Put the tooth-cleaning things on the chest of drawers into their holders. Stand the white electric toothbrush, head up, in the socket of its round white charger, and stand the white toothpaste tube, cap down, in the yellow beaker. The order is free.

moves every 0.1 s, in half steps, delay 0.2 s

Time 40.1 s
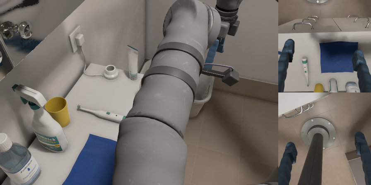C546 R560635412500600500550500587124e614588474 L520623344500600500450500413124e499568264

hold
L498500501500498500500
L497502504500494500500
L491510509500482500500
L483518519499464498500
L471530530499442498500
L461538540498422497496
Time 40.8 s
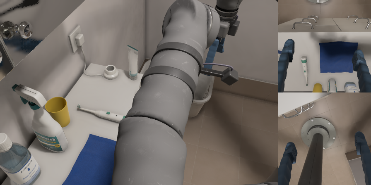C546 R560635412500600500550500587124e614588474 L520623344500600500453500412124e499568264

L455544546498410497500
L451546548496406497492
L449548549496404497500
L450548550497404499491
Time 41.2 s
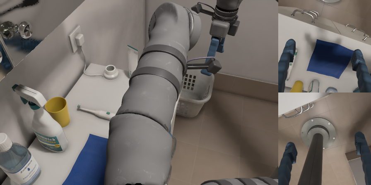C546 R560635412500600500550500587124e614588474 L514629350502600499491499400120e497572269

L450548550497402499500
L450548550496402500492
L450548550495402498500
L452548550493402499491
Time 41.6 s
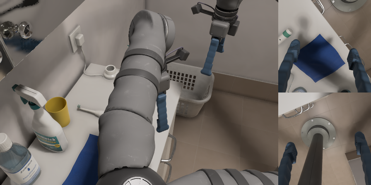C546 R560635412500600500550500587124e614588474 L506637358505600498545496411103e495579277

L451546548493404499500e495548549
L451546548494404501492
L449548549494404501500
L450548550492402502493
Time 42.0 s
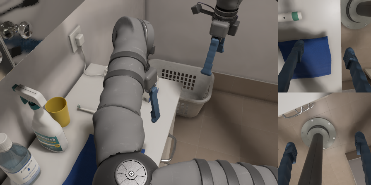C546 R560635412500600500550500587124e614588474 L498645367507600497586492450086e493585285

L450548550491402500500
L450548550491402500500
L450548550491404500500
L452548550489404501500
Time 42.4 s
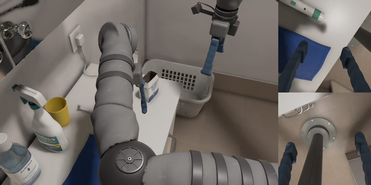C546 R560635412500600500550500587124e614588474 L489653375509600496599491504072e494593295

L452546550489404501500
L452548550489404504500
L451544548489408504500
L456542545490414503500
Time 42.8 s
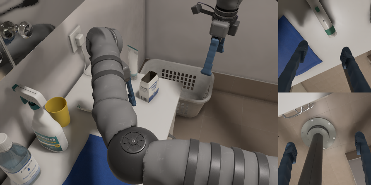C546 R560635412500600500550500587124e614588474 L481661383512599495582493557072e496599306

L465532536492432502500
L475522525495452503500
L485512515497474502500
hold
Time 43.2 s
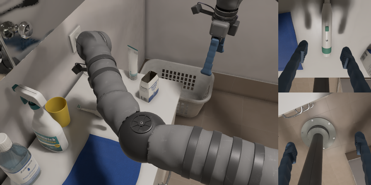C546 R560635412500600500550500587124e614588474 L474668391514599495544498590072e500603318

hold
hold
L500502500
L502508499
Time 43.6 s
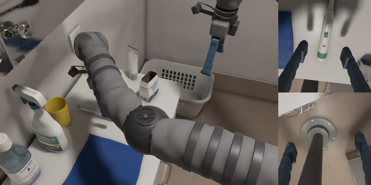C546 R560635412500600500550500587124e614588474 L472669392514599495533500594072e502604321

L503518498
L507540496e501534493
L510562497500498500500
L511574496
L510568497
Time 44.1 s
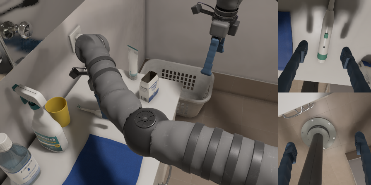C546 R560635412500600500550500587124e614588474 L473672392513599495533500594072e502605321

L508550498
L505532497
L502516499
hold
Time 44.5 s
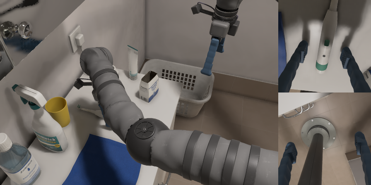C546 R560635412500600500550500587124e614588474 L474683392514599495533500595072e503613320

hold
hold
L500500500500500500460
L500500500500500500460
L500500500500500500460
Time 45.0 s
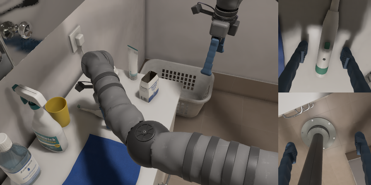C546 R560635412500600500550500587124e614588474 L475685391513599495532500595072e503614320

L500500500500500500460
L500500500500500500460
L500500500500500500468
hold
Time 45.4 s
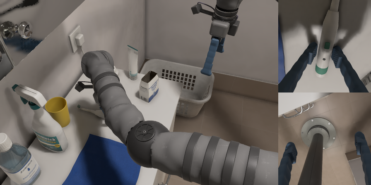C546 R560635412500600500550500587124e614588474 L475685391513599495532500595032e503614320

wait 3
L500496500
L500490500
L500470500
L499450503501502502500
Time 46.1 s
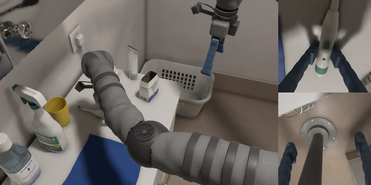C546 R560635412500600500550500587124e614588474 L475685391514599495533500595025e503614320

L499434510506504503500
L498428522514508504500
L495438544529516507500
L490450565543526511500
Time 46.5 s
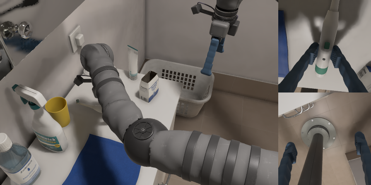C546 R560635412500600500550500587124e614588474 L474677392512599497534499594025e502611319

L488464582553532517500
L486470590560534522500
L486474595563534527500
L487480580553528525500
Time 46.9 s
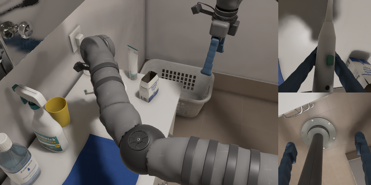C546 R560635412500600500550500587124e614588474 L473669403507598519548481586000e500610314

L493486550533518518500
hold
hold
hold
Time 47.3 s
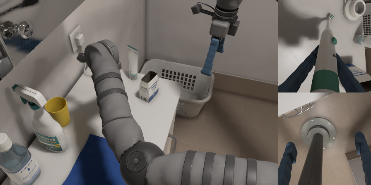C546 R560635412500600500550500587124e614588474 L471666415499590543563467570000e499618309

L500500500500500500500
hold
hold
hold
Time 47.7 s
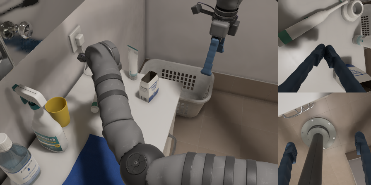C546 R560635412500600500550500587124e614588474 L471666415499590544564467570000e499618308

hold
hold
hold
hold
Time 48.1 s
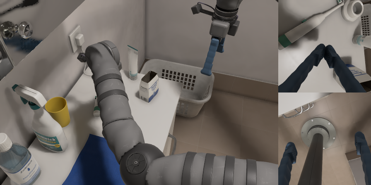C546 R560635412500600500550500587124e614588474 L471666415499590544564467570000e499618308

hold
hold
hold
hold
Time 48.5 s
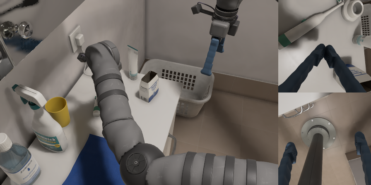C546 R560635412500600500550500587124e614588474 L471666415499590544564467570000e499618308

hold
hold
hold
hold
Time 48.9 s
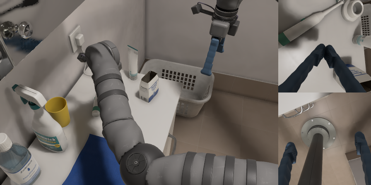C546 R560635412500600500550500587124e614588474 L471666415499590544564467570000e499618308

hold
L497500499499504503500
L493502495498510505524
L481504486498528513500
L466508476498548522540
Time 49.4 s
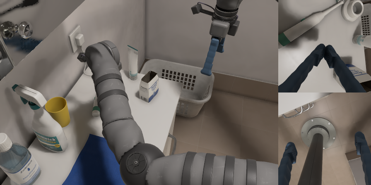C546 R560635412500600500550500587124e614588474 L471666415499590544564467569000e499618308

L451512465497570531540
L444514460496584539540
L441514460496588539540
L444512460497584536534
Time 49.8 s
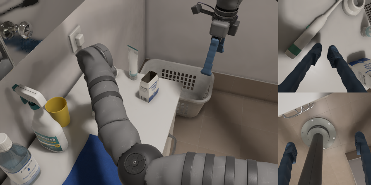C546 R560635412500600500550500587124e614588474 L465668411500590543585478548026e499616307

L457510469498564529500
L470506480499544519500
L485504490500522512500
hold
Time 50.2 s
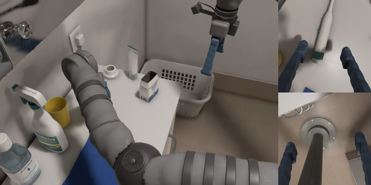C546 R560635412500600500550500587124e614588474 L457670405501591541600497506072e497613305

hold
hold
L501506502
L501516506
L503540517
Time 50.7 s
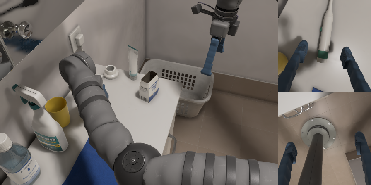C546 R560635412500600500550500587124e614588474 L455670404500591541600500499072e497612305

L501560527500502500500
L503568530
L501562527
L502546520
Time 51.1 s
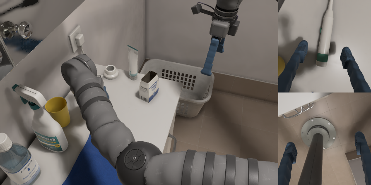C546 R560635412500600500550500587124e614588474 L456675406500591541600500499072e498615308

L499528514
L499514507
hold
hold
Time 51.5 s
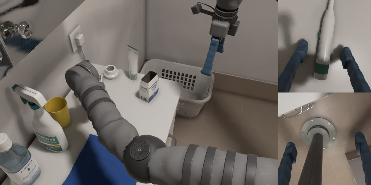C546 R560635412500600500550500587124e614588474 L456684410501591541600500498072e501618314

hold
L500500500500500500460
L500500500500500500460
L500500500500500500460
L500500500500500500460
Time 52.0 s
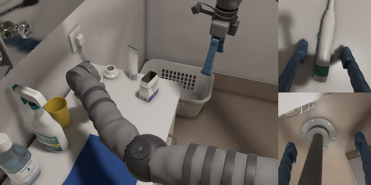C546 R560635412500600500550500587124e614588474 L456684410500591541600500498072e502619314

L500500500500500500460
hold
hold
hold
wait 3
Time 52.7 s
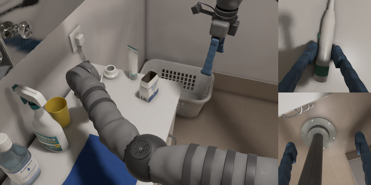C546 R560635412500600500550500587124e614588474 L456685410500591541600500498032e502619314

hold
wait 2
L500496500
L502490499500498500500
L512476493500496500500
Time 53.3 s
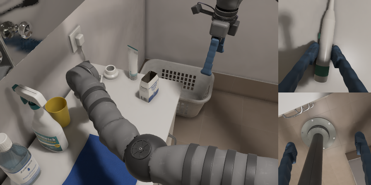C546 R560635412500600500550500587124e614588474 L456685410500591541600500498026e502619314

L529464482500492500500
L559466463500486500500e477508412
L585474443499478498500e477518389
L596494438499476498500
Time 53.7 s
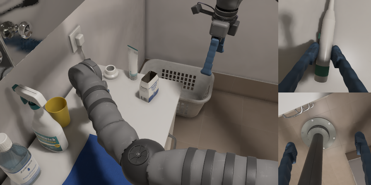C546 R560635412500600500550500587124e614588474 L458681409499591541600501502026e500618311

L589506442501478497500
L566522459501486497500
L539530476501492497500
L517530489499496498500
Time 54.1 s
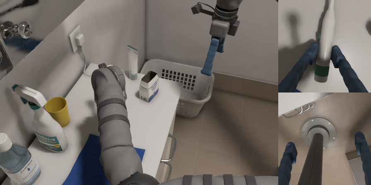C546 R560635412500600500550500587124e614588474 L473680399493591540599501515026e497621293

L505522497
L502512499
L500506500500500500540
L501502502500500500540
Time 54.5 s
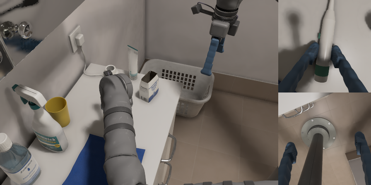C546 R560635412500600500550500587124e614588474 L476684397493591540598500517026e498624289

L500500500500500500540
L500500500500500500540
L500500500500500500539
hold
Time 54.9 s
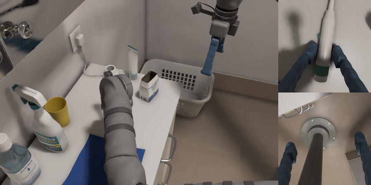C546 R560635412500600500550500587124e614588474 L476684397493591540598500517044e498625289

hold
hold
hold
hold
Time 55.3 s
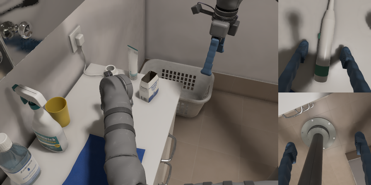C546 R560635412500600500550500587124e614588474 L476684397493591540598500517072e498625289

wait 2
L500498500487500498500
L499498498472500495500
L501496497459500493500
L500498496455500493500
L500498496452500492500
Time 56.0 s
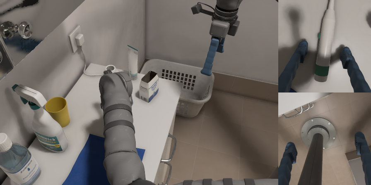C546 R560635412500600500550500587124e614588474 L476684397494594535599500517072e497623292

L501500497452500492500
L501502497455498493500
L503504496459498493500
L501504497468498495500
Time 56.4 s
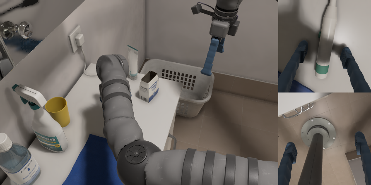C546 R560635412500600500550500587124e614588473 L476684396499600509599500517072e499613310

L501502497476500497500
hold
hold
L500500500
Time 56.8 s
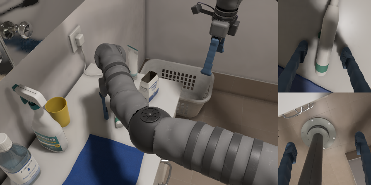C546 R560635413500600500550500587124e614588473 L477685396503599489598499518072e505608326

hold
hold
L500500500500500500460
L500500500500500500460
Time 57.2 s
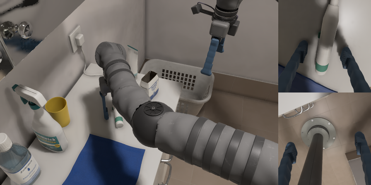C546 R560635412500600500550500587124e614588474 L477685396502599486598500518072e506608328

L500500500500500500460
hold
L500500500500500500460
L500500500500500500466
hold
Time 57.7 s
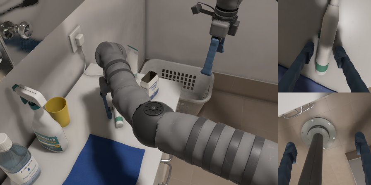C546 R560635412500600500550500587124e614588474 L477685396502599486598500518034e506608328

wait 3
L500498500
L500490500
L500474500
L499454503
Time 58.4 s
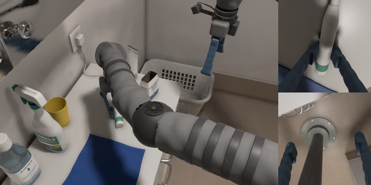C546 R560635412500600500550500587124e614588474 L477685396502599486598500518026e506608328

L498438508505500502500
L498430517513500502500
L493438536525498504500
L490450556539498508500
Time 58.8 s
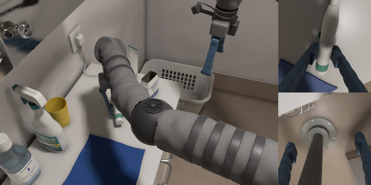C546 R560635412500600500550500587124e614588474 L476679396502599487598500518026e505604327

L486464574552498512500
L483472585561498514500e478552436
L482474590565498514500
L481476593568498515500
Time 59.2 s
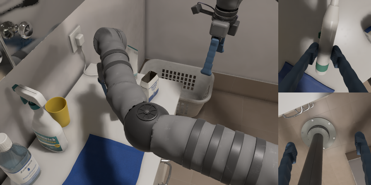C546 R560635413500600500550500587124e614588474 L475670404498600505598501519026e501603321

L482476595568498515500
L482474592570498514500
L482474592570498514500
L482474592570498514500
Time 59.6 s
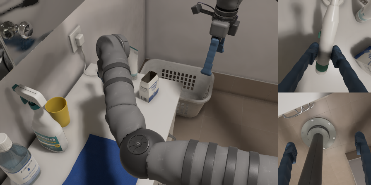C546 R560635412500600500550500587124e614588474 L472666419490591541598502520026e500614312

L482474592568498515500
L484472591568498515500
L483472589568498515500
L484474587568500515500
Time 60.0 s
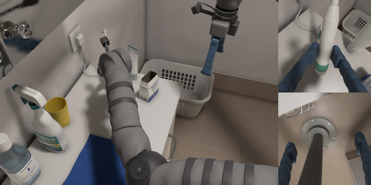C546 R560635412500600500550500587124e614588474 L469662435483568571598501522026e503628308

L486480581565500514500
L488486573560498513500e558558550
L487500555547496510500e556546551
L489514538533496507500e552536549
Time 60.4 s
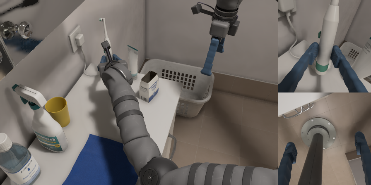C546 R560635412500600500550500587124e614588474 L467657450480536591598501521026e511641312

L491522521e538526536
L496522509510498501500e526516522
Le513508511
hold
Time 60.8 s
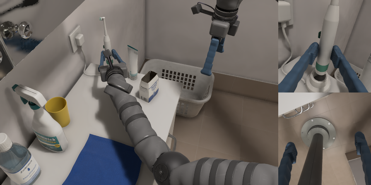C546 R560635412500600500550500587124e614588473 L465658457478514597597500522026e519647320

hold
hold
L501504502
L499508503
L499518503
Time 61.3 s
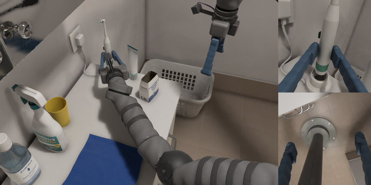C546 R560635412500600500550500587124e614588474 L465660458477512597597500523026e520648321

L501526502499500503500
L501532502
L500534500
L500534500
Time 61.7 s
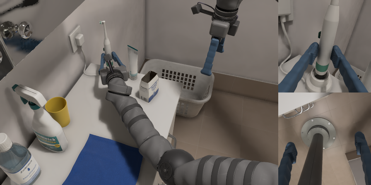C546 R560635412500600500550500587124e614588474 L465662458477512597597500523026e522649323

L500530500
L500526500
L500520500
hold
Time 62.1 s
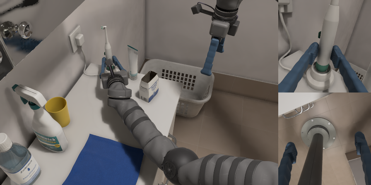C546 R560635412500600500550500587124e614588474 L465668458477512597597501523026e525651325

hold
hold
hold
L500504500500500500539
hold
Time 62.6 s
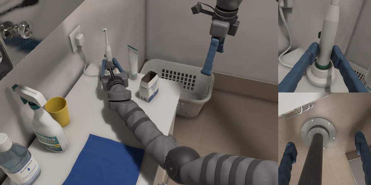C546 R560635412500600500550500587124e614588474 L465670458477512597597501523026e526651326

hold
hold
hold
hold
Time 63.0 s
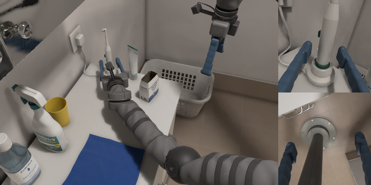C546 R560635412500600500550500587124e614588474 L465670458477512597597501523064e527652326

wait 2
R495500503501500502500 L500498496
R484502509504500507495 L501496490
R456504524511502517500 L505492472
R426508539518502529475 L511486455
R392510557527504540500 L517480431
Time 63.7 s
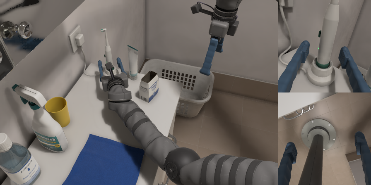C546 R559635413498600501550500587124e614588474 L465670457477512597597501523065e526652325

R369512568532504549472 L521476415
R356512578536504556500e486518496 L527474396
R348512580537504559479e485526497 L528472382
R349512582538504561500e485512494 L531472366
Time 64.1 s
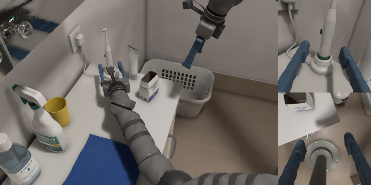C546 R541637423476596516552499585080e613587473 L467667446476512596597501524065e520655311

R351510578536502560500e482490492 L530472355
R369506568532502553500e483478491 L525474360
R390504557528500546500e477448483 L522476371
R411504545521500538500e467406470 L522478378
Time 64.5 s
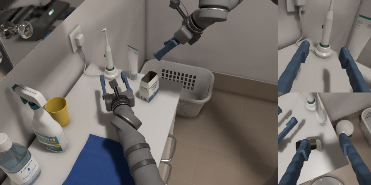C546 R516639436448578535554499584063e610589472 L472663424476513596597501524065e520661288

R432504533517500530500e464386460 L523478368
R456502527512500521500e470398459 L525476356
R478500519e482436471 L526474346
L526472346
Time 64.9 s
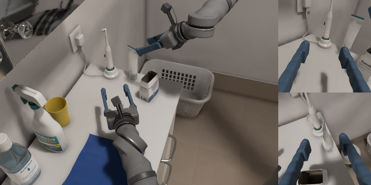C546 R501640443433560544555500584063e605577468 L476659402476512596597501524065e523662266

L527474355
L523478373
L515484407
L509488442e511452441
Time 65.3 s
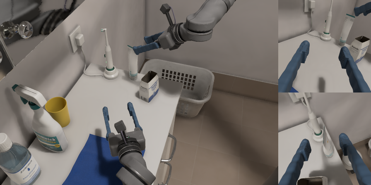C546 R499640445431557545555500584063e603569464 L480655377477512596597501523065e527653240

L503494473
hold
hold
hold
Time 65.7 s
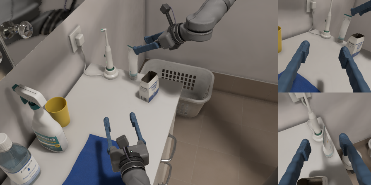C546 R499640445431557545555500584063e603569464 L482653367477512597597501523065e529643227

R497504502 L500500500
R491512505e491500496
R479528512e480498488
R469544517e470498483
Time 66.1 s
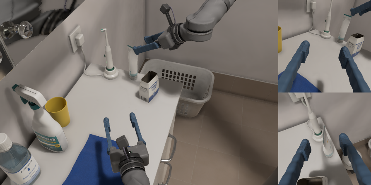C546 R499640445432557545555500584063e603569464 L482653367477512597597501523065e529643227

R459556525500498500500e461500476
R457562526e458504473
R462558526e461506476
R468548520e466508480
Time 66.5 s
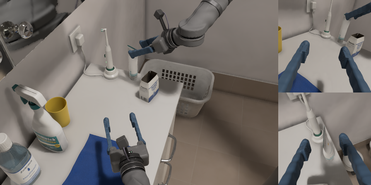C546 R494648448432557545555500584063e598569462 L482653367477512597597501523065e529643227

R478534514e476508486
R486520508e486506492
R494510506e494502497
hold
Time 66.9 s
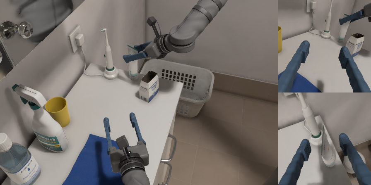C546 R489655451431557544554500584063e592570458 L482653367477512597597501523065e529643227

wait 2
R500498500500500500460
R500498500500500500460
R500500500500500500460
hold
R500500500500500500460
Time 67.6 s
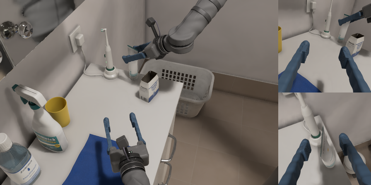C546 R488656452431558544554500584063e591570457 L482653367477512597597501523065e529643227

R500500500500500500464
hold
hold
hold
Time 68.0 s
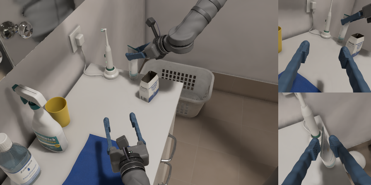C546 R488656452431558544554500584015e591570457 L482653367477512597597501523065e529643227

R500500500
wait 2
R500496500
R500490500
R500474500
R498456497
R491438491500498500500
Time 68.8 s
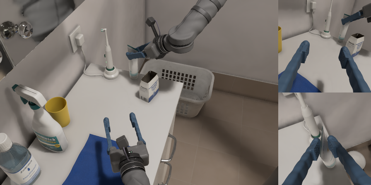C546 R488655452431558544554500584014e592570457 L482653367477512597597501523065e529643227

R480428481500496500500
R455430461500490500500
R431438438499484498500
R409450418499478498500
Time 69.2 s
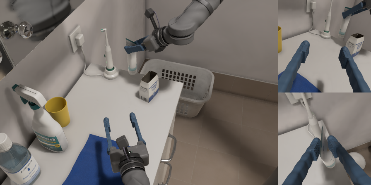C546 R486646450431558543553500585014e593564457 L482653367477512597597501523065e529643227

R397456406499476498500
R391460398498474501500
R387462396498472501500
R387464396500472500500
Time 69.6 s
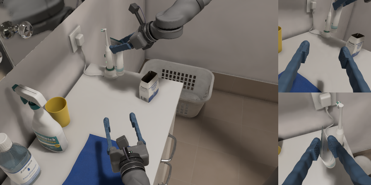C546 R471637437427559535543500590014e587561450 L482653367477512597597501523065e529643227

R387462396500472500500
R387462396501472502500
R387462396499472503500
R387462396499472503500
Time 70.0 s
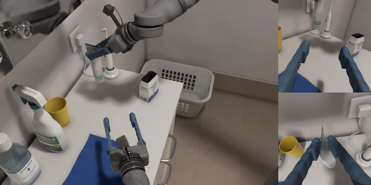C546 R453631419423559523528500596014e576563438 L482653367477512597597501523065e529643227

R388462397499472503500
R393468402500474504500
R403476412500476504500
R425494432500482504500
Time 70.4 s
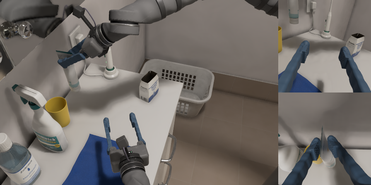C546 R434625402420559510512500599014e565569424 L481653367477512597597501523065e529643227

R450508455500488504500
R471516477
R486516492
hold
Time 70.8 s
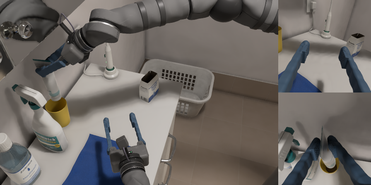C546 R422624391418558501502501600014e557580409 L482653367477512597597501523065e529643227

hold
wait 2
R500508500
R500518500
R500540500
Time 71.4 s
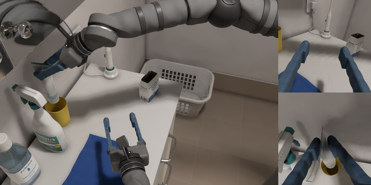C546 R421625390418557501502501600014e556583406 L482653367477512597597501523065e529643227

R500560500
R502578499499500498500
R502586499
R500590500
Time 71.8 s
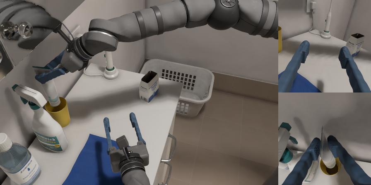C546 R421631390418557501502500600014e556586406 L482653367477512597597501523065e529643227

R500588500
R500580500
R502566499
R502546499
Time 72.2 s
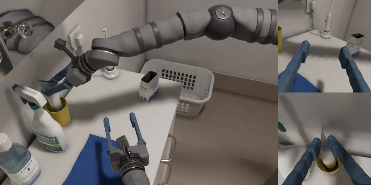C546 R421646390418558501502501600014e555594405 L482653367477512597597501523065e529643227

R500528500
R501514502
hold
hold
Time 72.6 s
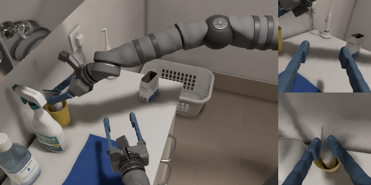C546 R421655390418558501502501600014e555600403 L482653367477512597597501523065e529643227

R500504500502500499540
R500504500502500499540
R500504500502500499540
R501504502500500500540
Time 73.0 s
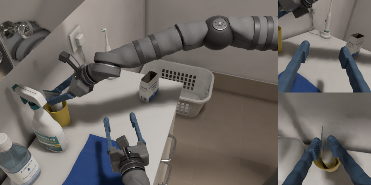C546 R421655390418558501502501600014e555600403 L482653367477512597597501523065e529643227

R500500500500500500535
hold
hold
hold
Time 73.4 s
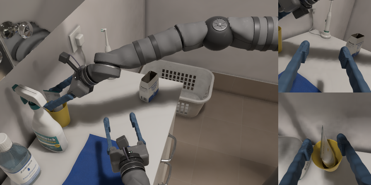C546 R421656390418558501502501600054e555601403 L482653367477512597597501523065e529643227

hold
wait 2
R504498500
R513490499
R528478501
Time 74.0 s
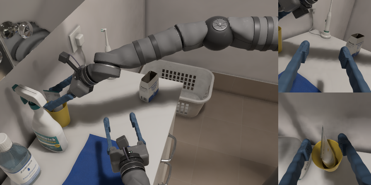C546 R421655390418558501502501600058e555600403 L482653367477512597597501523065e529643227

R546462500
R562448500
R575432499
R582418500
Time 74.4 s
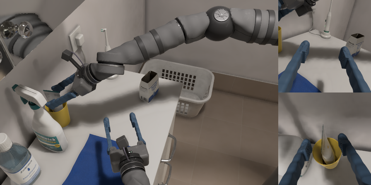C546 R424652390418557501502500600058e556594410 L482653367477512597597501523065e529643227

R582410500
R577410498
R564424499
R545446498
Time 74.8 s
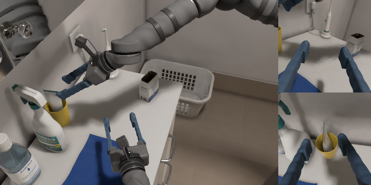C546 R437640390418557501502500600058e562576422 L482653367477512597597501523065e529643227

R527468499
hold
hold
hold
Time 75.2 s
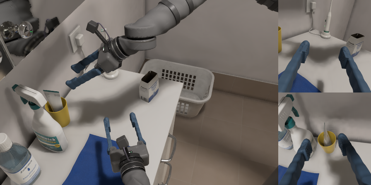C546 R446629390418557501502501600058e568566428 L482653367477512597597501523065e529643227

hold
hold
hold
R500500500
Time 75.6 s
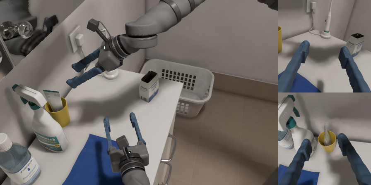C546 R446629390418558501502501600058e569565428 L482653367477512597597501523065e529643227

hold
hold
hold
hold
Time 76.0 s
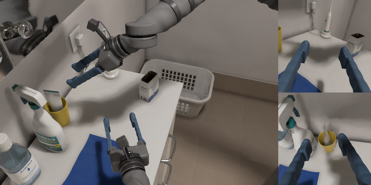C546 R446629390418558501502501600058e569565428 L482653367477512597597501523065e529643227

done
